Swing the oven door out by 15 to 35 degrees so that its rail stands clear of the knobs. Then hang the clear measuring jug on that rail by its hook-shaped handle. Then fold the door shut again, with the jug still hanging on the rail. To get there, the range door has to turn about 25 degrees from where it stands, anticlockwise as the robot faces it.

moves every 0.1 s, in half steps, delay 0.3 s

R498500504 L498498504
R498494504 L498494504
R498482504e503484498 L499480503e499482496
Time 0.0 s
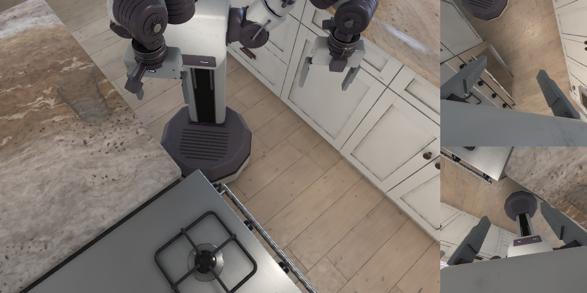C562 R466647361500600500401500511104e447594421 L570662382500600500599500489104e575595444

R498464504e501466497 L498464501e501464494
R497448502e503454498 L497448502e499450496
R497442502e514456503 L497440502e492448496
R499444503e511456502 L498442504e492450496
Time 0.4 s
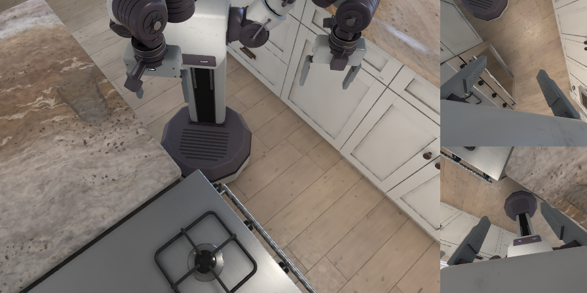C562 R466645361500600500401500511104e448593422 L570660382500600500599500489104e575594444

R499450503e507458500 L499450503e497452495
R498454504e502458496 L499456503e501456497
R497458502e498458494 L498458501e502458496
R498468504e490458488 L497468502e512464497
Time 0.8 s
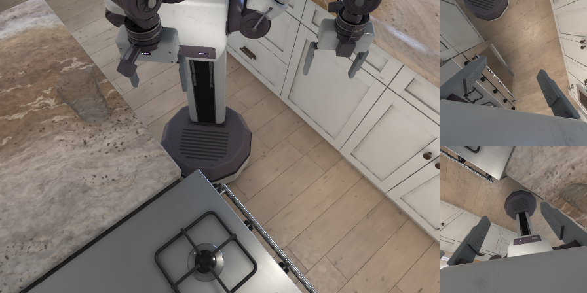C562 R466632361500600500401500511104e449581422 L570648382500600500599500489104e574582444

Re490474488 L497482502e511478495
hold
hold
hold
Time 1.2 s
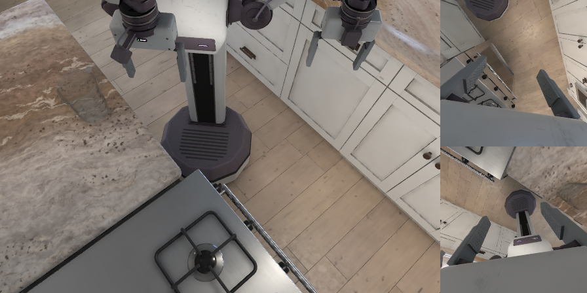C562 R466626361500600500401500511104e447573421 L570642382500600500599500489104e575574444

hold
hold
R480506518503488501460 L493512504497506502460e509506506
R462516532504474499460e430480506 L489534505496516505460e522516512
R436528552507454500460e381468519 L482562505495526511460e551536512
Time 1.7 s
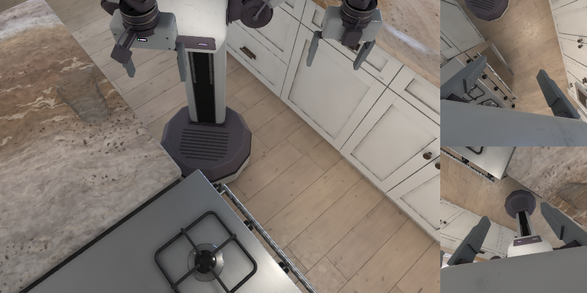C562 R466626361500600500401500511104e447573421 L570642382500600500599500489104e575575444

R420538567510440501460e367470527 L474578505493536514460
R409544576514428500461 L469596501489544517460
R411546575516422499500 L469608496486550519462
R416546569517418496500 L465612490483552521500
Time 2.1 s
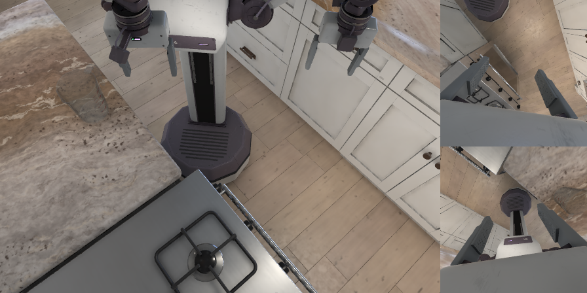C562 R460629366499600503400499495087e434569423 L568648382496600499598503480091e580578446

R424544562518418495500e429504516 L460608486480552520500
R427542557519418492500e444508506 L456606484476554518500
R433540551521420491500e458508501 L454604480475554516500
R441538546521420488500e471508500 L453602476473556518500
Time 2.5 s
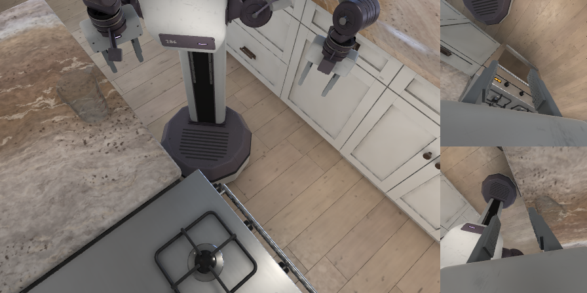C562 R441640381496599513421504439048e408567429 L561672381480598492582512444050e601600444

R448534541523420487500e476510492 L452602471470556517500
R454534535522422486500e480512487 L453598464465556516500
R456532531522422483500 L450596461462554515500
R460530526523422480500 L450592456459554515500
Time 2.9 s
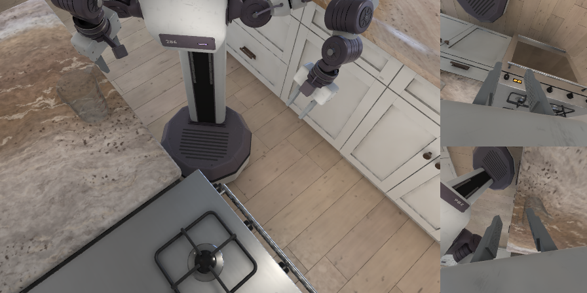C562 R428648390492597523465519408048e399569430 L552693376464592487554508416044e611623437

R463530527525420479500e495510477 L449592452457554514500
R468528524523422477500e495512474 L452586448453552512500
R468528521524422475500 L452584445450550511500e479638478
R467526519526424474500 L454580441447548511500
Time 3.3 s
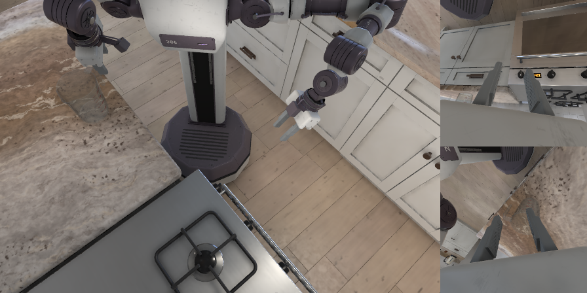C562 R420654396489594533519535408048e397570427 L542713367448583480518488402044e614651431

R468524521526426471500 L456576440446546509500
R471524521528428470500e502512470 L459574438443544508500
R473524520529428467500e498516468 L462568434441542508500
R470524520527428465500 L466564434441538508500
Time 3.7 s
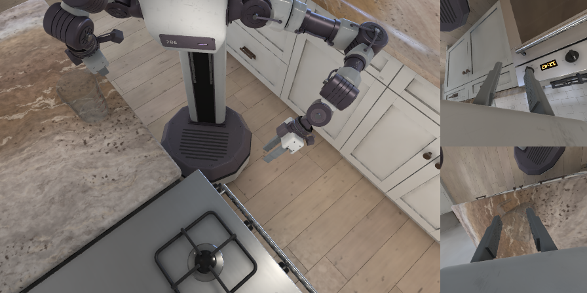C562 R414660399484589542568541439048e397572424 L533729356434571475487456411044e609676427

R468524521528430462500 L470560436441534508500
R469522523527436465500 L478550445447528506500
R472518523525446469500 L485540455454520504500
R479512519518460476500 L492524469468512502500
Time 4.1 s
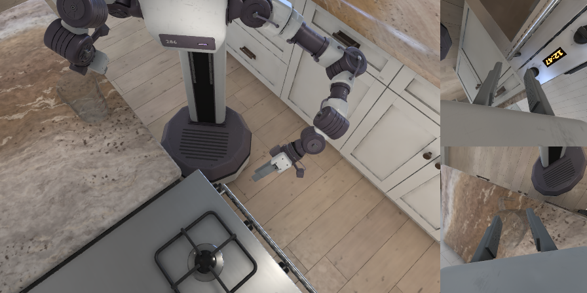C562 R408665403481584551595529487048e397575419 L525743343422555470469425442044e599693421

R485508514511474483500 L495516482481508500500
L499504491490504499500
R496500505501496497500 L499500498
hold
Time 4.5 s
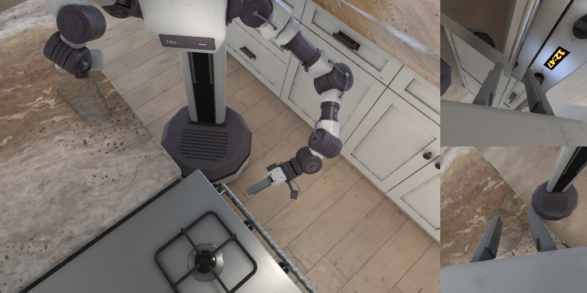C562 R403669406479580557597509523048e397576416 L522751335416544468465412469044e593698416

hold
hold
hold
hold
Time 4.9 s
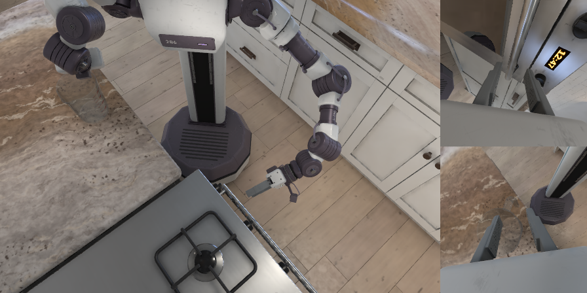C562 R403669407479579557596507527048e397576417 L522752334416544467465411472044e593698416

R498500504 L498496504
hold
hold
R498500504
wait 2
R498516504 L484504498
R498534504e477528472 L470514491
R497556502e461546456 L451524484
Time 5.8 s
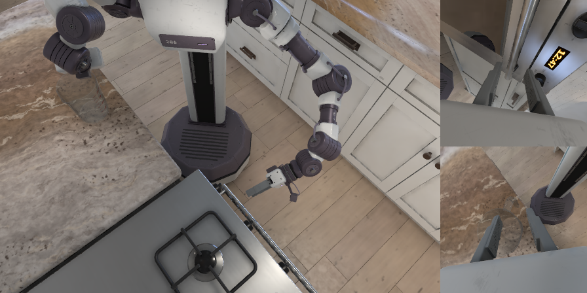C562 R403669407479579557596507527048e396576417 L522751334416544467465411472044e593698416

R496568501500500500500e462552453 L442528478
R498564501 L445526481
R499550503 L456520484
R502534503 L470514491
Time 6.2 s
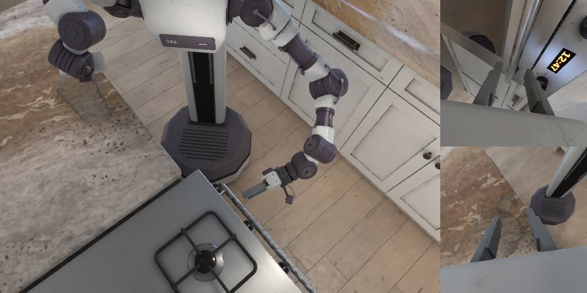C562 R403675407478579557596507527048e392580412 L517754332416543467465411472044e590701413

R501526504e486526478 L477508494
L488504496
R498506501
hold
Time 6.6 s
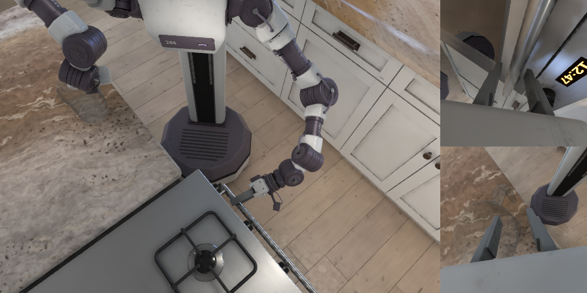C562 R403686407478579557596507527048e387589405 L508759328416543467465411472044e582706408

L499498503
hold
hold
R498500504500500500460 L499498503500500500460
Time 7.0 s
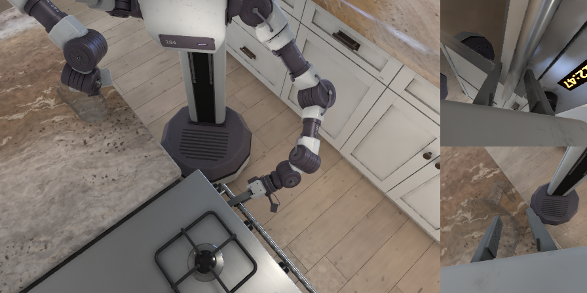C562 R403688407478579557596507527048e386590404 L506760327416544467465411472044e582706408

R498500504500500500460 L499498503500500500460
R499498503500500500460 L499498503500500500460
R499498503500500500460
hold
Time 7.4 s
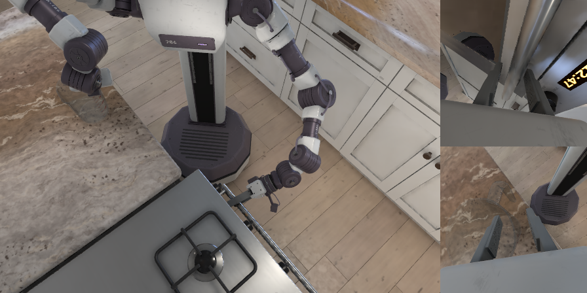C562 R403688407478579557596507527047e386590404 L506760327416544467465411472041e582706408

hold
R499500503
hold
hold
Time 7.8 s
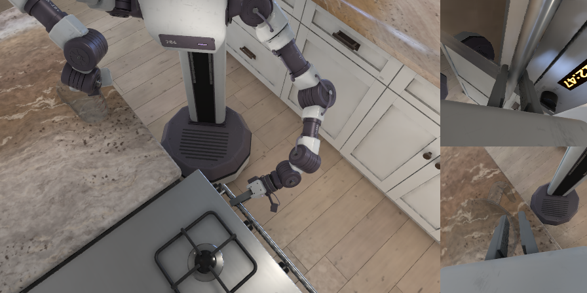C562 R403688407478579557596507527011e386590404 L506760328416544467465411472022e582706408

hold
R499496503 L502498503
R499480503 L509500511498500501500
R503458501498502501500 L522500519498500504500
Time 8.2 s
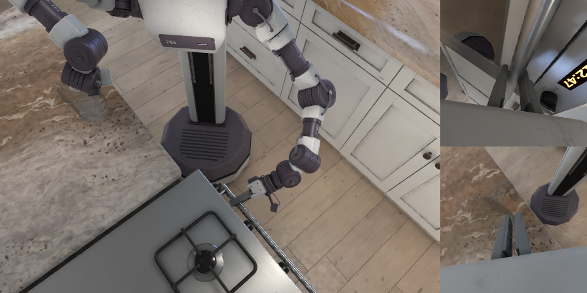C562 R403688407478579557596507527007e386590404 L506760328416544467465411472021e582706408

R526438495493510504500 L542504535494500506500
R555428493488522508500 L558508548494500509500
R587436483481536510500 L572512558494500509500
R606454479477548513500 L578516564494500509500
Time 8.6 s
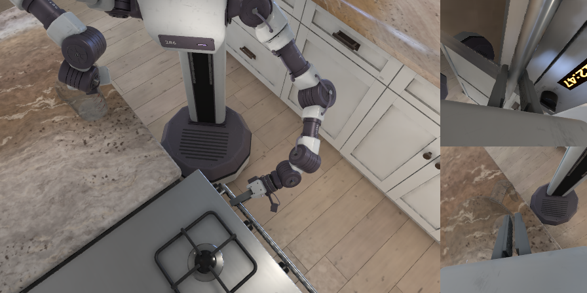C562 R403683406479580557596507526007e388586408 L507760328416542467466410473021e583706410

R609476474475556514500 L577520562496500508500
R606490471477558513500e502514482 L571520557496500508500
R602502469478560510500e501520473 L563522552496500505500
R602510469479562509500e504526466 L561524549496500505500
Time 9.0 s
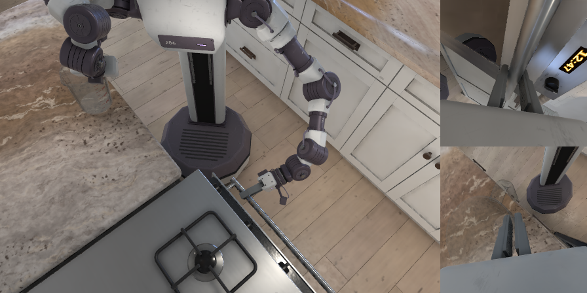C562 R417672403485585551599515504007e390582412 L517761336413535465472407477022e588706418

R603516468480562506500e509530458 L561526549496500508500
R607522466482562505500e517534453 L561528549496500508500
R610528464485564503500e526536449 L559530550496500508500
R612534462487564502500 L556532545496500505500
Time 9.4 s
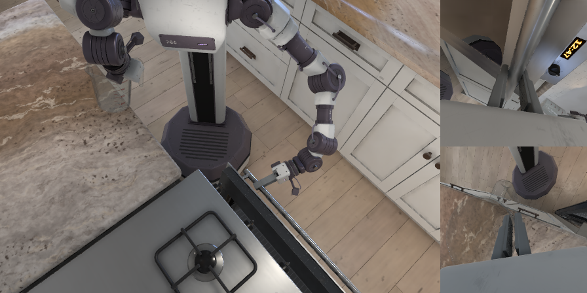C562 R440672397499592540588520457007e391586405 L530765347411527463478404483021e593704426

R610538464487564499500 L544528538498500504500
R610540464489564498500 L532520527499500503500
R607542463492564496500 L517512515
R606544461493564493500e559540454
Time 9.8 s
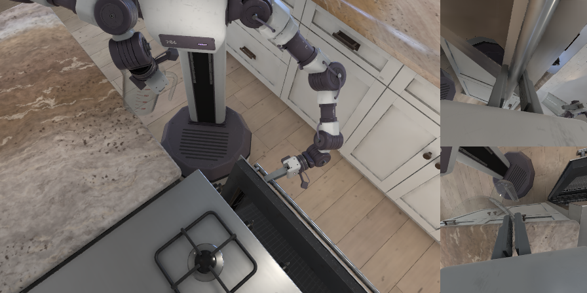C562 R462678389511595528562516423007e398593396 L541770355410519462484402487021e593705427

R609546462495564492500
R606546461496564491500
R606544461498564489500
R602542462498564487500
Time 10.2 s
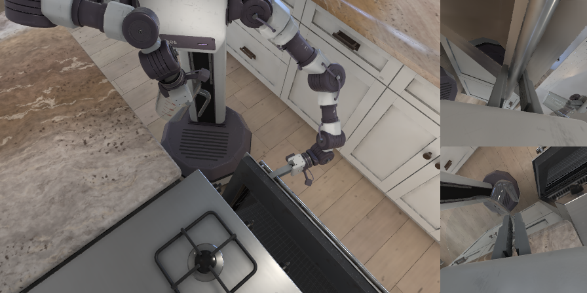C562 R483686382524596515523510403007e409601387 L544772357409518462486402489021e592705426

R602540462502564484500e566548473
R597538462502562482500
R596534463502556482500
R591528467503548483500 L499502503
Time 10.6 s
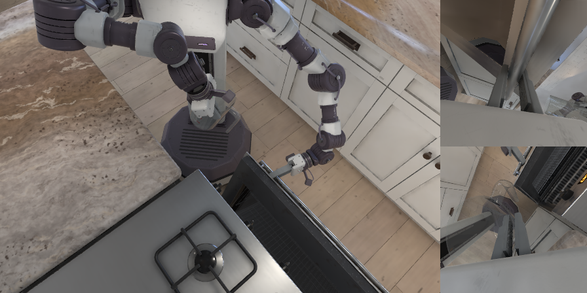C562 R502694376533594503486509401007e419608381 L544772357409518462486402489021e592705426

R571520473504536488500
R547512481503524491500
R521506491
hold
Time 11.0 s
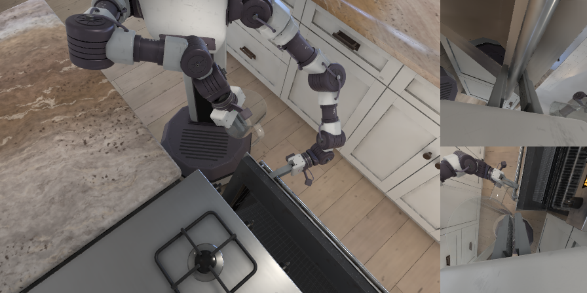C562 R523701368543590490449515416007e434619377 L544772357409518461486402488021e593705427

hold
R499498503
hold
L499502503502500499523
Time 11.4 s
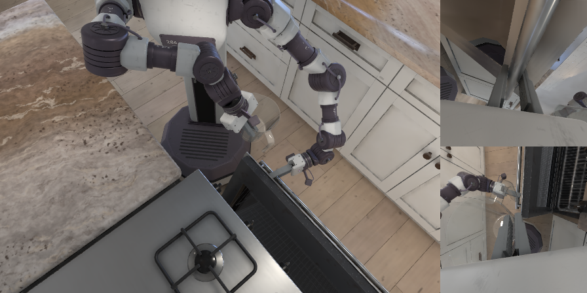C562 R528703366545588488443518420007e436621377 L544772357409518462486402488021e593705427

hold
hold
hold
hold
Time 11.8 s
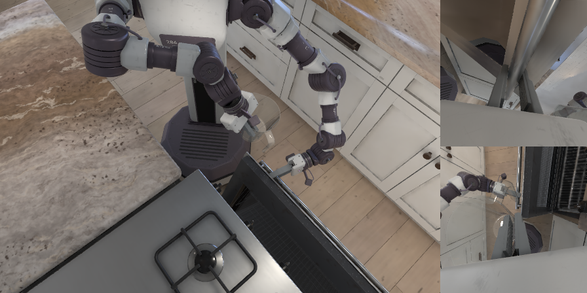C562 R528703366545589488443518420007e436621377 L544773358410518462485402488025e593705427

hold
L509494506
L525490512
L546486523
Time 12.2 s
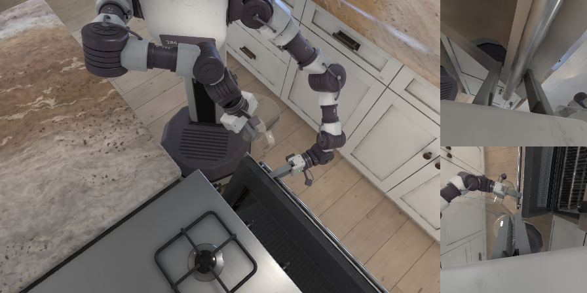C562 R528703366545589488443518420007e436621377 L544773358409519462485402488044e593705427

L560482530498500501500
L564462525502502499500
L555428514506504494500
L534396501510506489500
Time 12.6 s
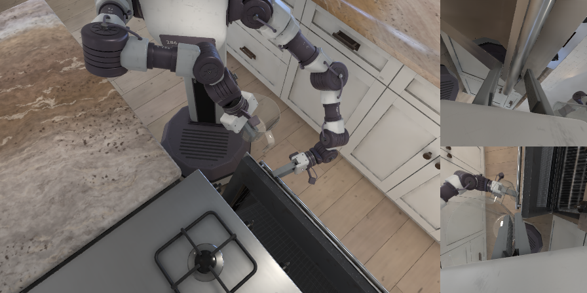C562 R528703366545588488443518420007e436621377 L550771360410519462485402488044e596702428

L514380493513508484500
L502374489515510483500
L498372489517510482500e537410509
L498370494518510481500e530408502
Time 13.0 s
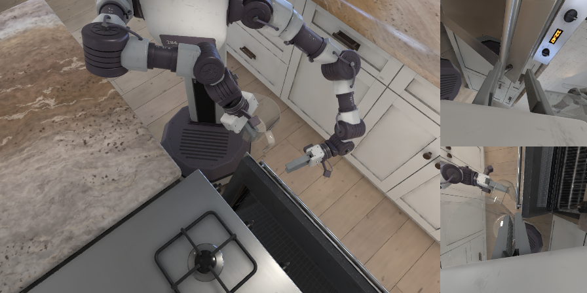C562 R528703366545589488443518420007e436621377 L560757362410525465480403483044e606688434

L496372498517510479500e523400499
L493372504519510478500e519402490
L488372510520510475500
L483374518523510473500
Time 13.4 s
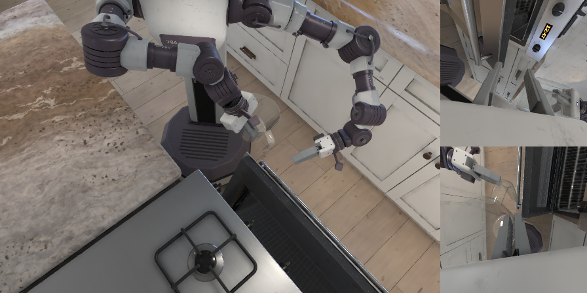C562 R528703366545589488443518420007e436621377 L561735360412538473468409475044e611674436

L480374525524512470500
L475378535527512465500
L470382546531514460500
L461396561534514454500
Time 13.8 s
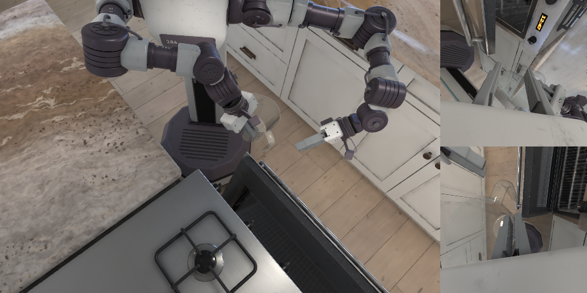C562 R528703366545589488443518420007e436621377 L559708361420559488449422463044e614651432

L450414576539516446500
L447446583538514441500
L450478576536514445500
L460500560527510458500
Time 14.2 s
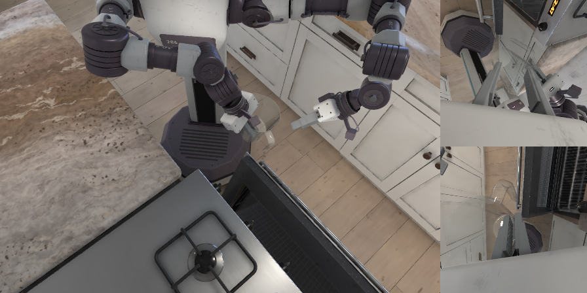C562 R528703366545589488443518420007e436621377 L553687370440580509426450455044e607619425

L473508539518506473500
L484506523510504486500
L493502512
hold
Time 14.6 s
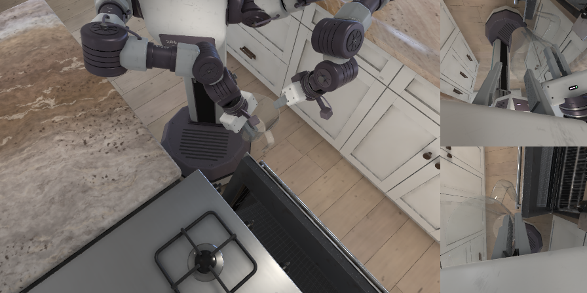C562 R527703366545588488443518420007e436621377 L544683383472591532412489454044e593601414

hold
hold
hold
hold
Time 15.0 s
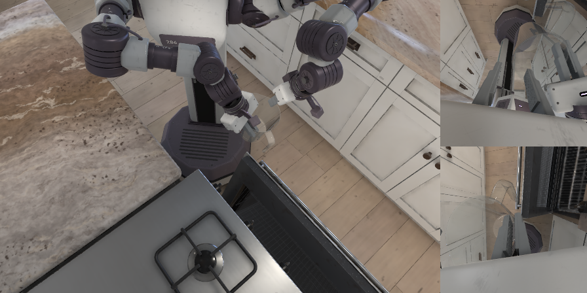C562 R528703366545589488443518420007e437621377 L543683385476590535411494455044e591600413

L497498502
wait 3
L496514505
L494534509
L493554514
L494566516e516542480
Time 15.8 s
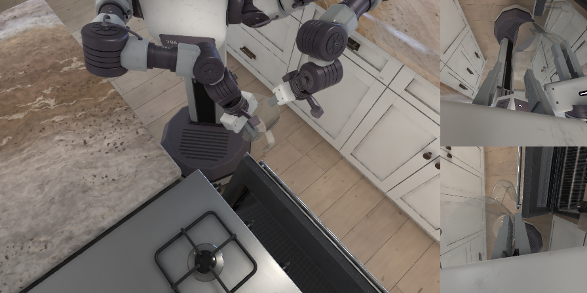C562 R528703366545589488443518420007e436621377 L542683385476590535411494455044e592600412

L493562514e516540480
L493550512
L494534509
L496526508
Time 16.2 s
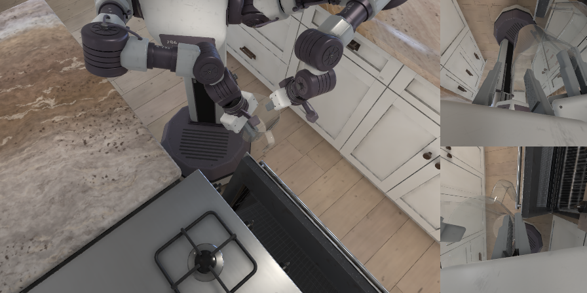C562 R528703366545589488443518420007e436621377 L541695387476590536411494455044e594607409

L497514507
hold
hold
hold
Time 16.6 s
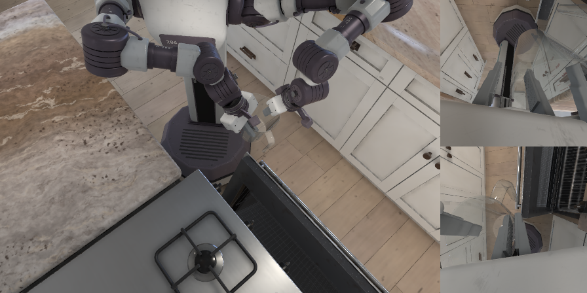C562 R528703366545588488443518420007e436621377 L541702389476590535411494455044e595610407

L497498502499498498460
L497498502499498498460
L498498501500500500460
L499498503500500500462
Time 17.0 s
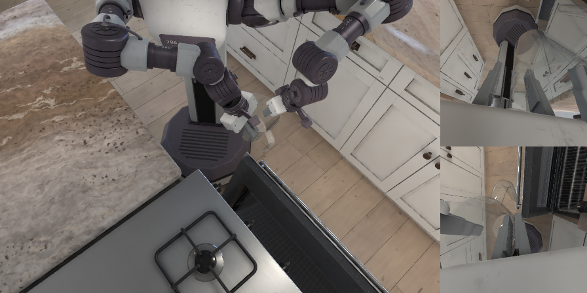C562 R528703366545589488443518420007e436621377 L541702389476591535411494455044e595610407

L499498503500500500500
hold
hold
hold
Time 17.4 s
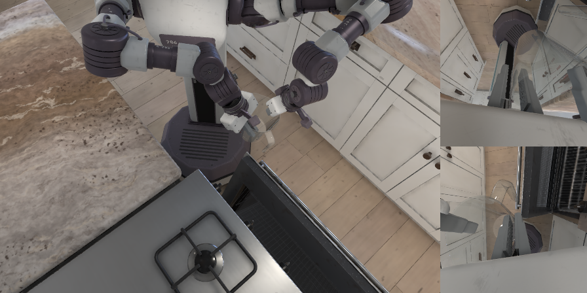C562 R528703366545589488443518420007e436621377 L541702389476591535411494455017e595610407

hold
hold
hold
hold
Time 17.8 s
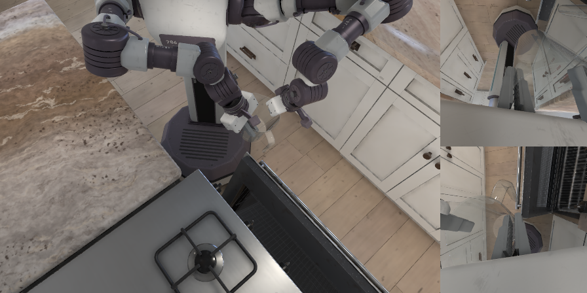C562 R528703366545589488443518420007e437621377 L541702389476591535411494455005e595610407

hold
R497498502
hold
hold
R497498502499500498529
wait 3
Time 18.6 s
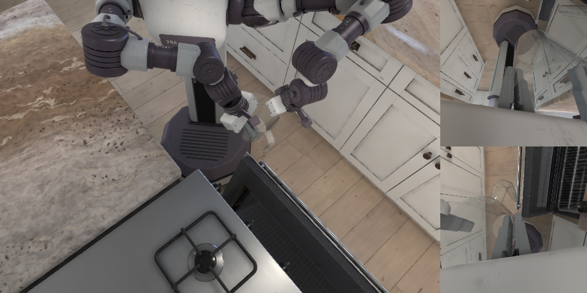C562 R528703366545589488443518420007e436621377 L541702389476591535411494455004e595610407

hold
hold
R497490502 L498504504
R494476502 L494516506
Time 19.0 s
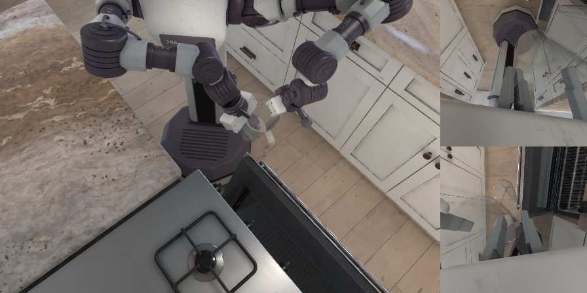C562 R528703366545588487443518420036e436621377 L541702389476591535411494455004e595610407

R491456501e493466512 L500530507497504502500
R488440500e490460514 L509540506492510505500
R487434502e488458515 L524542503485520510500
R487438502 L540538500475534514500
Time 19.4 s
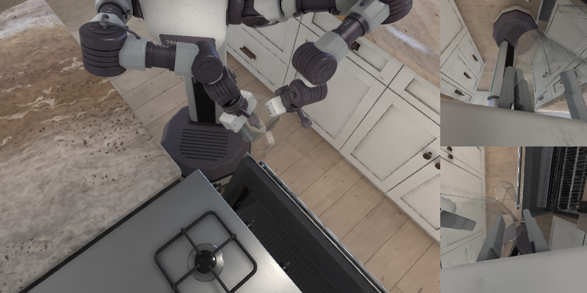C562 R527700366545588487443518420036e435618378 L540705389476591535411494455004e595611406

R489456502 L554536495468544516500
R494478502 L564538496463548517500
L570542497462550515500
L575546494463550513500
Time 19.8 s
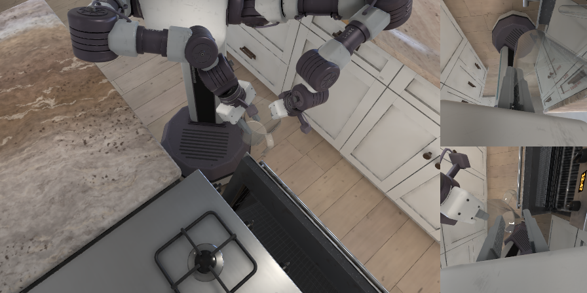C562 R525688365545588487443518420036e432611380 L546713389475593528405483472004e602619412

L565542493469544508500
L543532493479530504500
R497498502 L526522495487520502500
L518516495488516500500
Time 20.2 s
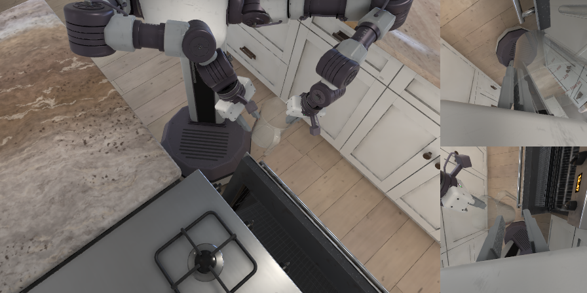C562 R525686365545588487443518420036e431610381 L561722388472595513405471511004e613638428

Re504504499 L517516496489514502500e505558518
L519516497489514502500e503544519
L523518499489514502500e505524518
L531528489482522502500e504520521
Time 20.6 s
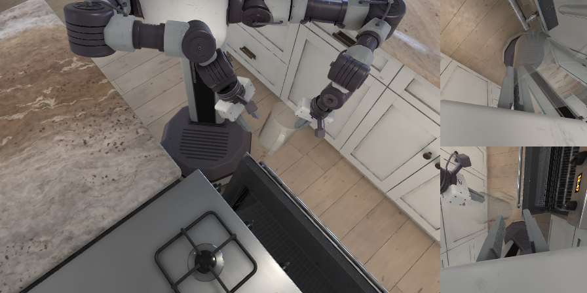C562 R524687365545588487443518420036e431610380 L566727386472596508408471528004e614651432

L544554476473534503500e503524527
L553578460466544503500e502520521
L553594446462548501500e499506503
L541596439466544499500
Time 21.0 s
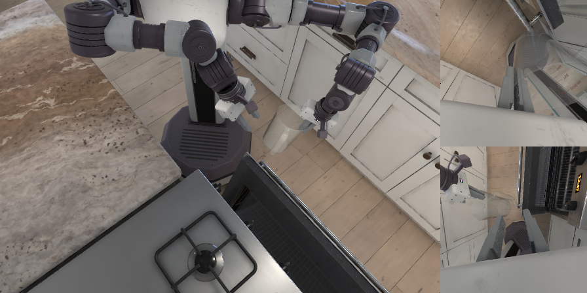C562 R525687366545588487443518420036e431611380 L572733384472596503413473542004e615656437

L530590437472534497500
L518568447482522498500e475420392
L510544465e472446406
L501524480496504501500
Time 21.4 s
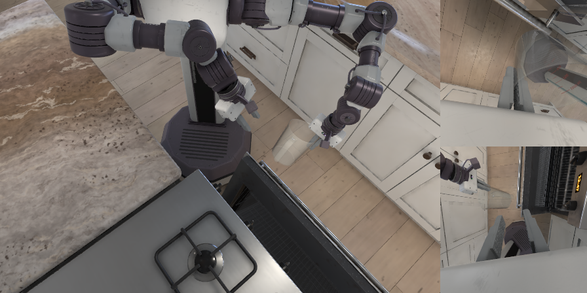C562 R525687366545588487443518420036e431611381 L581752374470595490431485571004e614651430

hold
hold
hold
hold
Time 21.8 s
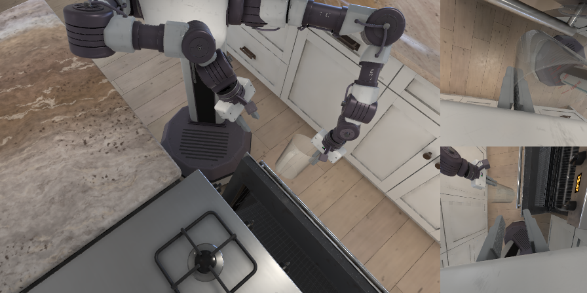C562 R524687365545588487443518420036e431611381 L584761367470594487436491577004e610645418

hold
hold
L499496503500500500500
R497496502 L499494503
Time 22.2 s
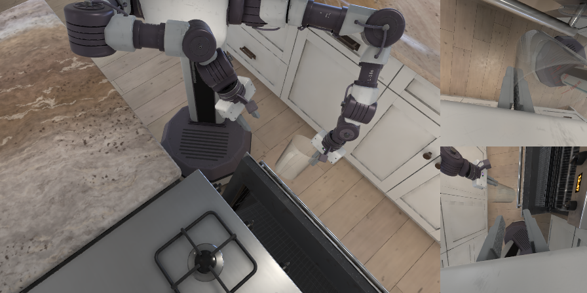C562 R525686366545588487443518420036e431611381 L584761367470594486436491577004e610645418

hold
hold
hold
hold
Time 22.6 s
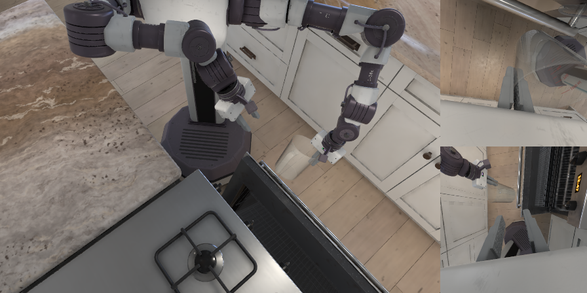C562 R525686365545588487443518420036e431611381 L584761367470594486436491577004e610644418

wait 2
Re507502503 Le500504500
hold
Re506506506 Le503512508
R499496503 L499494503
Re503510505 Le505516511
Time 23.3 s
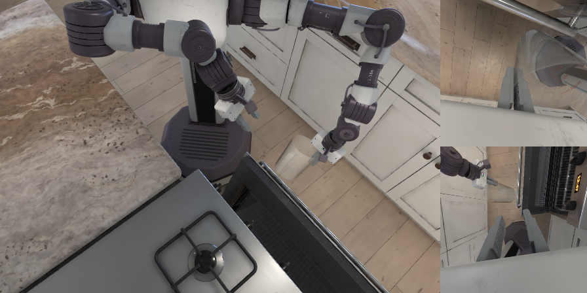C562 R524686365545588487443518420036e431610381 L584761367470594486436491577004e610645418

Re504510507 Le503518512
Re504514507 Le504524514
Re504512507 Le504524514
Re504512507 Le505526516
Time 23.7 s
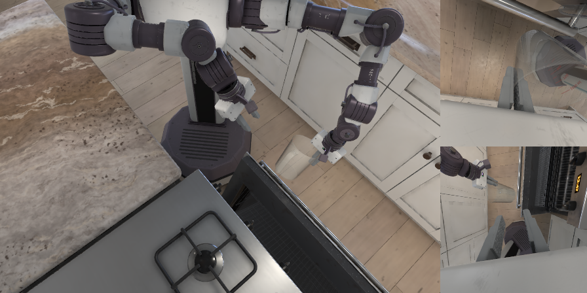C562 R525686365545588487443518420036e431611382 L584760367470594486436491577004e611647421

Re505514508 Le505530516
Re504514509 Le505534518
Re504516509 Le506542520
Re504516509 Le507550522
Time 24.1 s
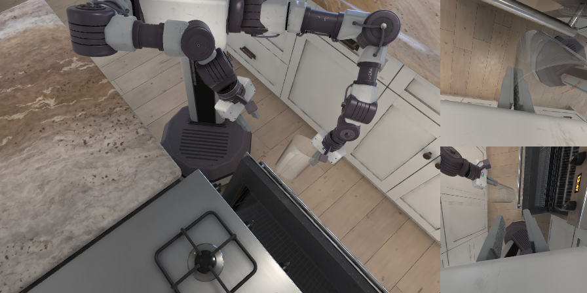C562 R525686365545588487443518420036e431614384 L584760367470594486436491577004e613654426

Re507516510 Le505564523
Re507518510 Le505588526
Re508518512 Le502588521
Re506518513 Le500566512
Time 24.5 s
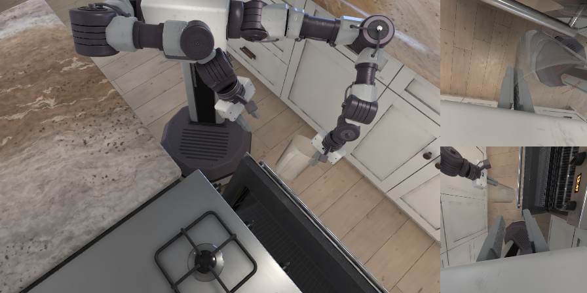C562 R525686365545588487443518420036e431617386 L584760366470594486436491577004e614665431

Re508516512 Le501542504
Re508516512 Le501534502
Re508516512 Le500530500
Re508518512 L498496504e499526498
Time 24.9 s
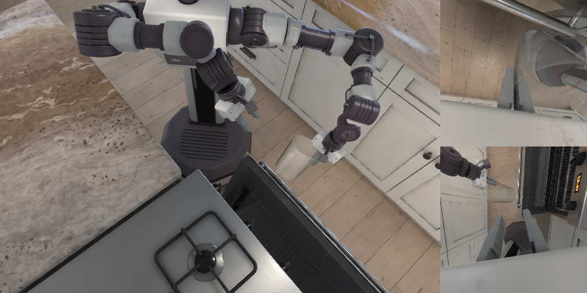C562 R525686365545588487443518420036e431620388 L584761367470594486436491577004e614680434

Re509516511 Le501522497
Re508516509 Le501520497
Re508516509 Le501518497
Re508514509 Le501516497
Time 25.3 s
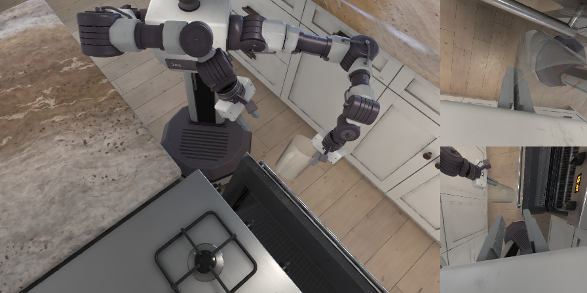C562 R525686365545588487443518420036e431622390 L584760367470594486436491577004e614685435

Re508514509 L498498504e501512497
Re508512509 Le501510497
hold
R497500502e509510506 Le501502497
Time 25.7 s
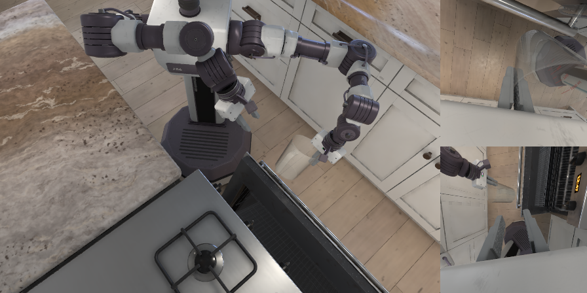C562 R525686365545588487443518420036e431625393 L584760367470594486436491577004e614691434

Re508510504
hold
hold
hold
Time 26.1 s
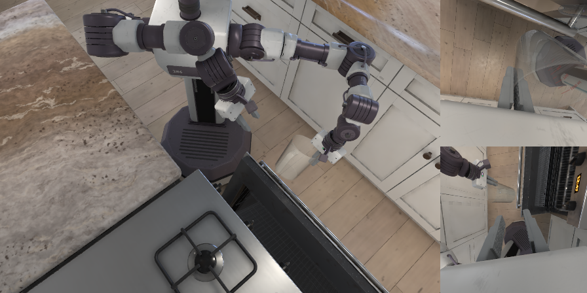C562 R524686365545588488443518420036e432627394 L584760367470594486436491577004e614693434

hold
hold
L497514499501498502500
L494530494501496502500
L489542490499496503500
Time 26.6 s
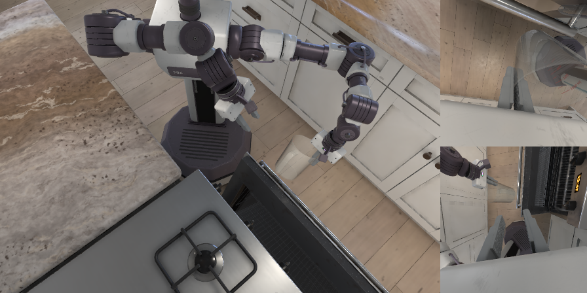C562 R524686365545588487443518420036e432627394 L584760367470594486436491577004e614693434

L482542488496498505500
L477548487494500506500
L476552485493500507500e498478487
L473556482492500510500e495474474
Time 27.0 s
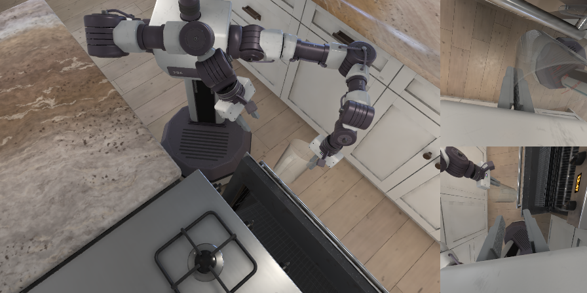C562 R524686365545588487443518420036e432627394 L582768365469594486435490575004e614690433

L472556480492500513500e492470462
L472552480490500511500e486470454
L471546481490500511500e485480452
L476538485492500510500e489492462
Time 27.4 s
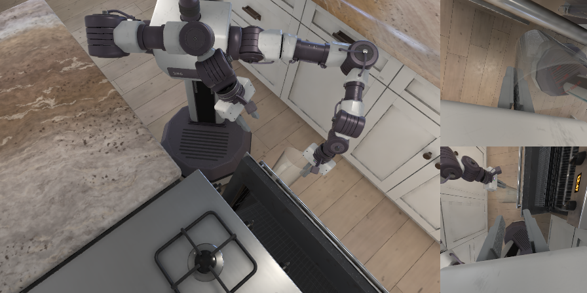C562 R524686365545588487443518420036e432628395 L577780361463591482435489576004e613685428

L481528489494500509500e491496468
R499498503 L485520488493500507500e491496472
L485516491494500506500
L491510497
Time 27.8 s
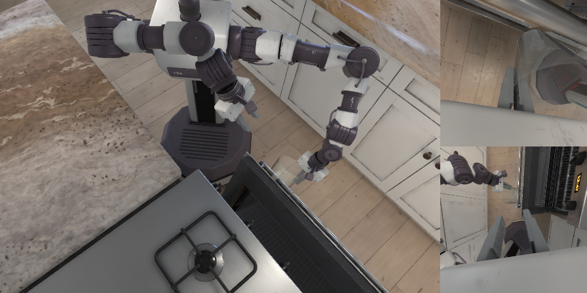C562 R524686365545588487443518420036e432628394 L572788357458588477436489576004e611682421

hold
hold
hold
hold
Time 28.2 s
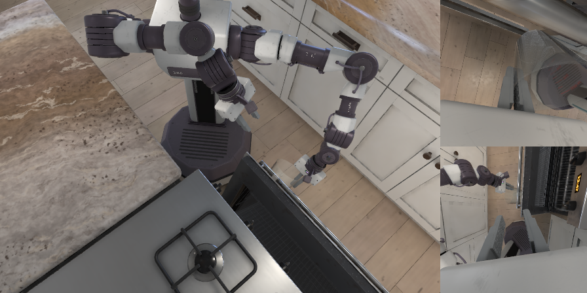C562 R525686365545588487443518420036e432627394 L571791356456586475436489576004e610682417

hold
L499498503
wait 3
L499496503498500501530
hold
hold
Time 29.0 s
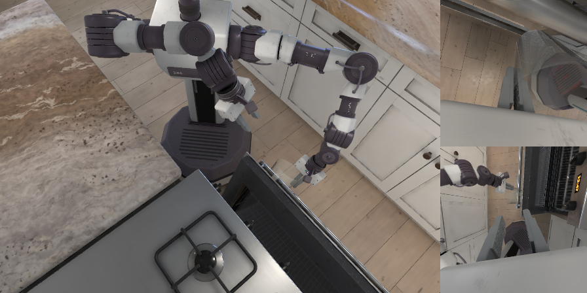C562 R525686365545588487443518420036e432627394 L571791356456586475436490576004e610682417

hold
hold
hold
hold
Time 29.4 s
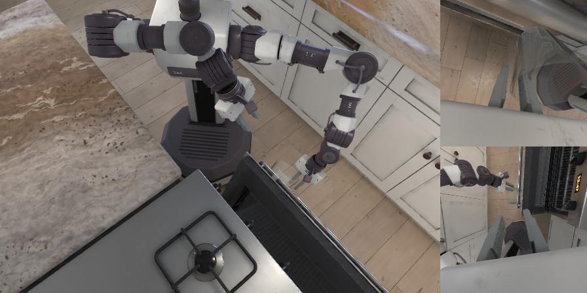C562 R525686365545588487443518420036e432627394 L571791356455586474436490576029e610683418

hold
L504488507
L515472512
L527452518e521522568
L534438523e525562593
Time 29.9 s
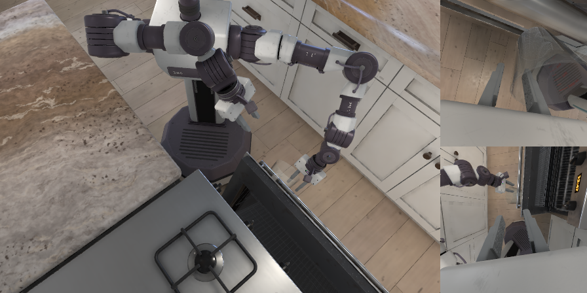C562 R525686365545588487443518420036e432627394 L571791356455586474436490576036e610683418

L540430524503488505500e517594599
L543430515507466517500e507592579
L542436494511446528500e497564554
L539448472514436536500
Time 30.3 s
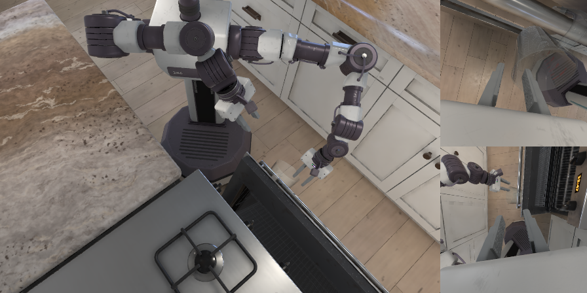C562 R525686365545588487443518420036e432628394 L578780360455585473435489575036e615694436

L531458449515432541500
L527466435517434544500
L519472427516436547500
L514478424517438548500
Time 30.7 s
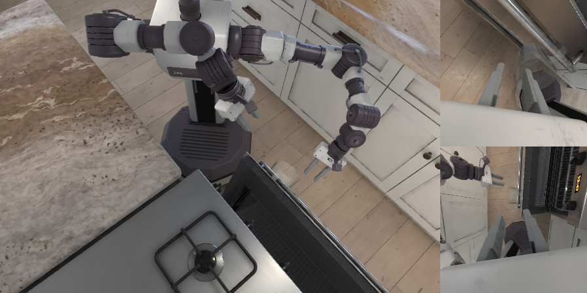C562 R524686365545588487443518420036e432628394 L585770355450577461416467542036e614704443

L505486427517440551500
L495492431516442554500
L487498444516448554500e484552487
L481504460516456549500
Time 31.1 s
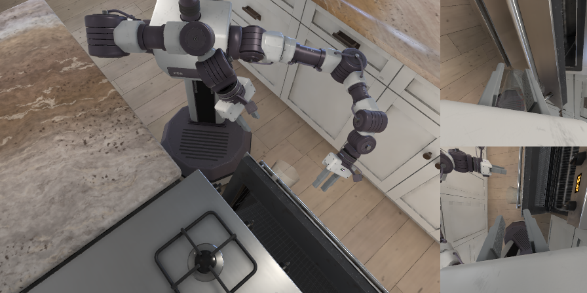C562 R525686365545588487443518420036e432628394 L589766340446565447423436501036e613706438

L479504475512466540500
L482506488509476528500
L489500495504486517500
hold
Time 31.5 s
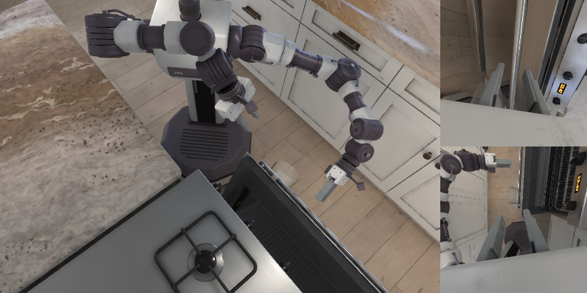C562 R525686365545588487443518420036e432628394 L586767331444552436453416473036e610716437

hold
L498498504500500500500
hold
L497500502
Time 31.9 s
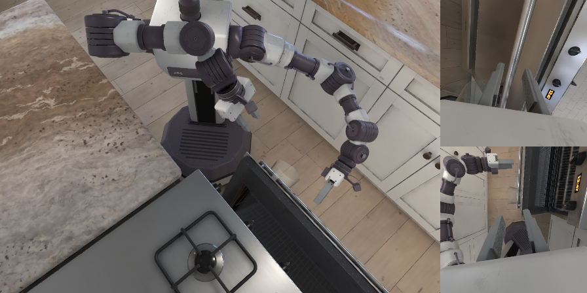C562 R525686365545588487443518420036e432628394 L585767330444549433461413469036e609720438

L489506490
L479514478
L468522466
L462528460
L464526464
L469520468
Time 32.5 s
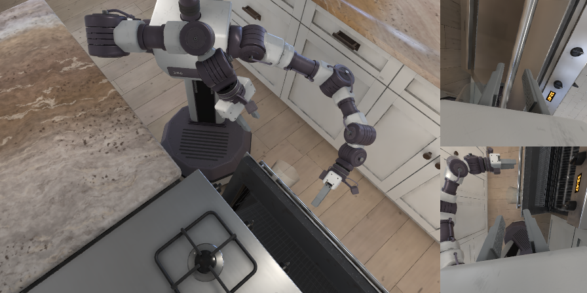C562 R525686365545588487443518420036e432628394 L581770326444549433461413469036e607722434

L474506474
L474490479
L471478481501500497500
L466472477502500496500
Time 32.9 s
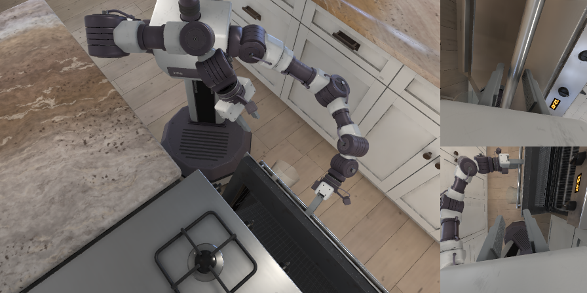C562 R525686365545588487443518420036e432628394 L575774318444549433461413469036e603727427

L452462467501500497500
L442458459
L436460454501500497500
L435464452
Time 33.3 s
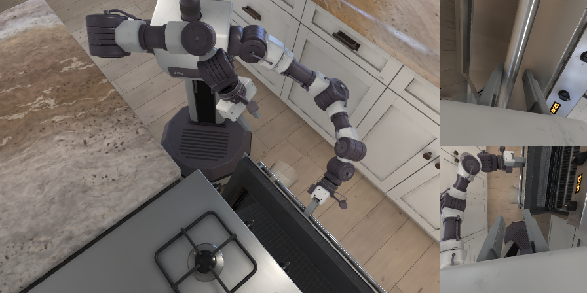C562 R525686365545588487443518420036e432628394 L570772314445552434459415467037e602727423

L439466454501500497500
L440470456502500499500
L440472456501500497500
L437474455501500497500
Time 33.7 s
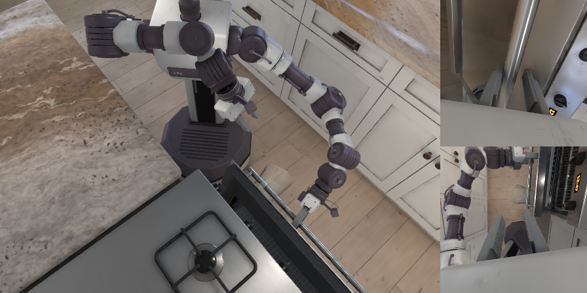C562 R524686365545588487443518420036e432628394 L558766305446554435457416466037e597728413

L440478456501500497500
L443480461502500499500
L452484467502500499500
L461488473502500496500
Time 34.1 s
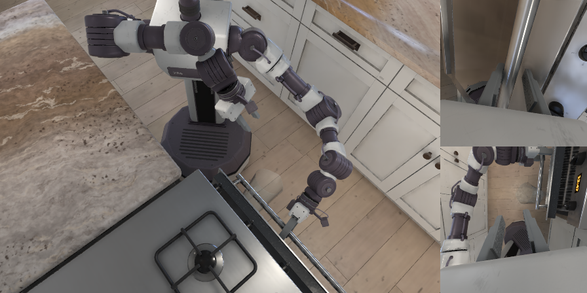C562 R525686365545588487443518420036e432628394 L547762296447556436456418465036e591728403

L470492479
L478496485
R497498502 L481496489
R497498502 L481496489
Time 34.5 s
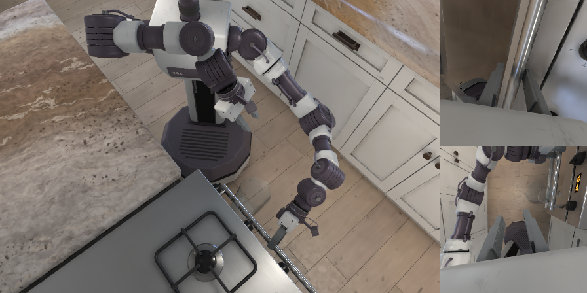C562 R524686365545588487443518420036e432627394 L539760289448557437454419464036e585727395

L486494493
hold
L497494499500498500500
hold
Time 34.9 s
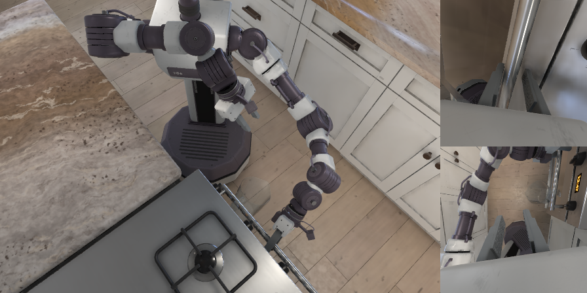C562 R524686365545588487443518420036e432627394 L536760287448558437454419463036e583727392

R498498504
hold
L502494506498500501504
L513494516
L529486533
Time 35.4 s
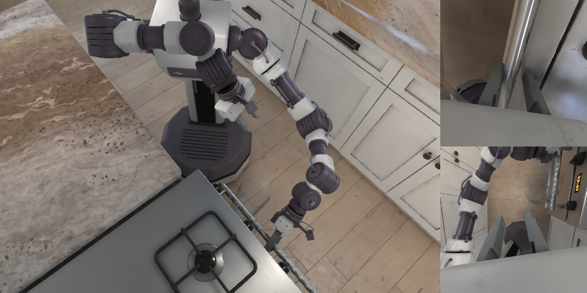C562 R525686365545588487443518420036e432627394 L536760287449558437454419463037e582727392

L542466549
R499498503 L547450560e546484541
L548444562
L541450555
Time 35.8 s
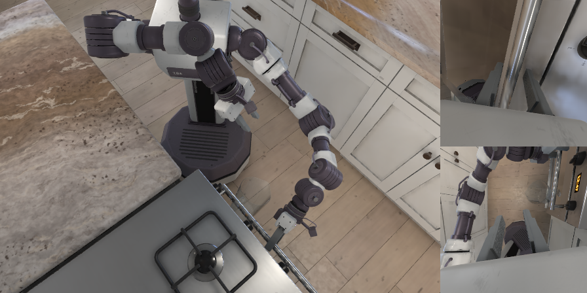C562 R524686365545588487443518420036e432627394 L541758292449557436455419463041e588726397

L532462541
L518476527
L506490513
hold
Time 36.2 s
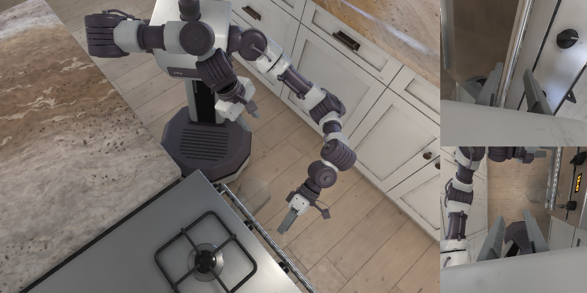C562 R524686365545588487443518420036e432627394 L549748303449557436455419463041e596722406

hold
hold
hold
hold
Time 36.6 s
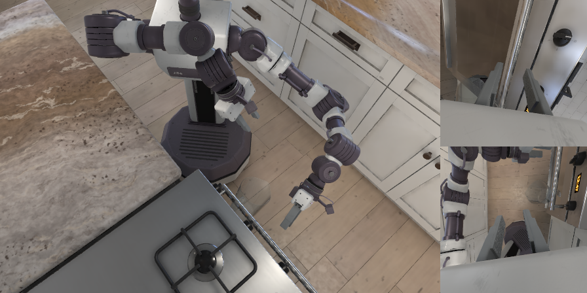C562 R524686365545588487443518420036e432628394 L550747304449558436455419463041e597721407

hold
hold
hold
hold
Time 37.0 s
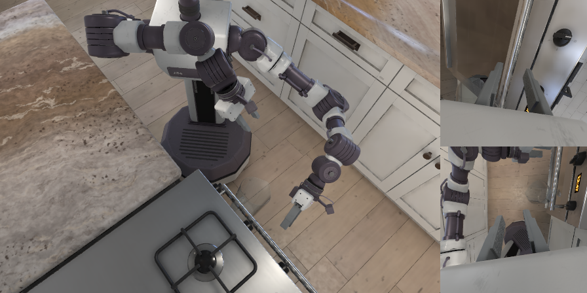C562 R524686365545588487443518420036e432627394 L550747304449558436455419463041e597721407

hold
hold
hold
hold
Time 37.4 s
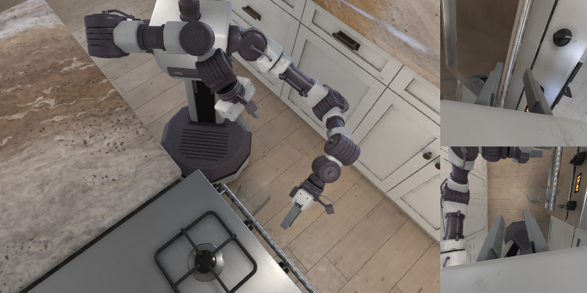C562 R524686365545588487443518420036e432627394 L550747304449558436455419463041e597721407

done
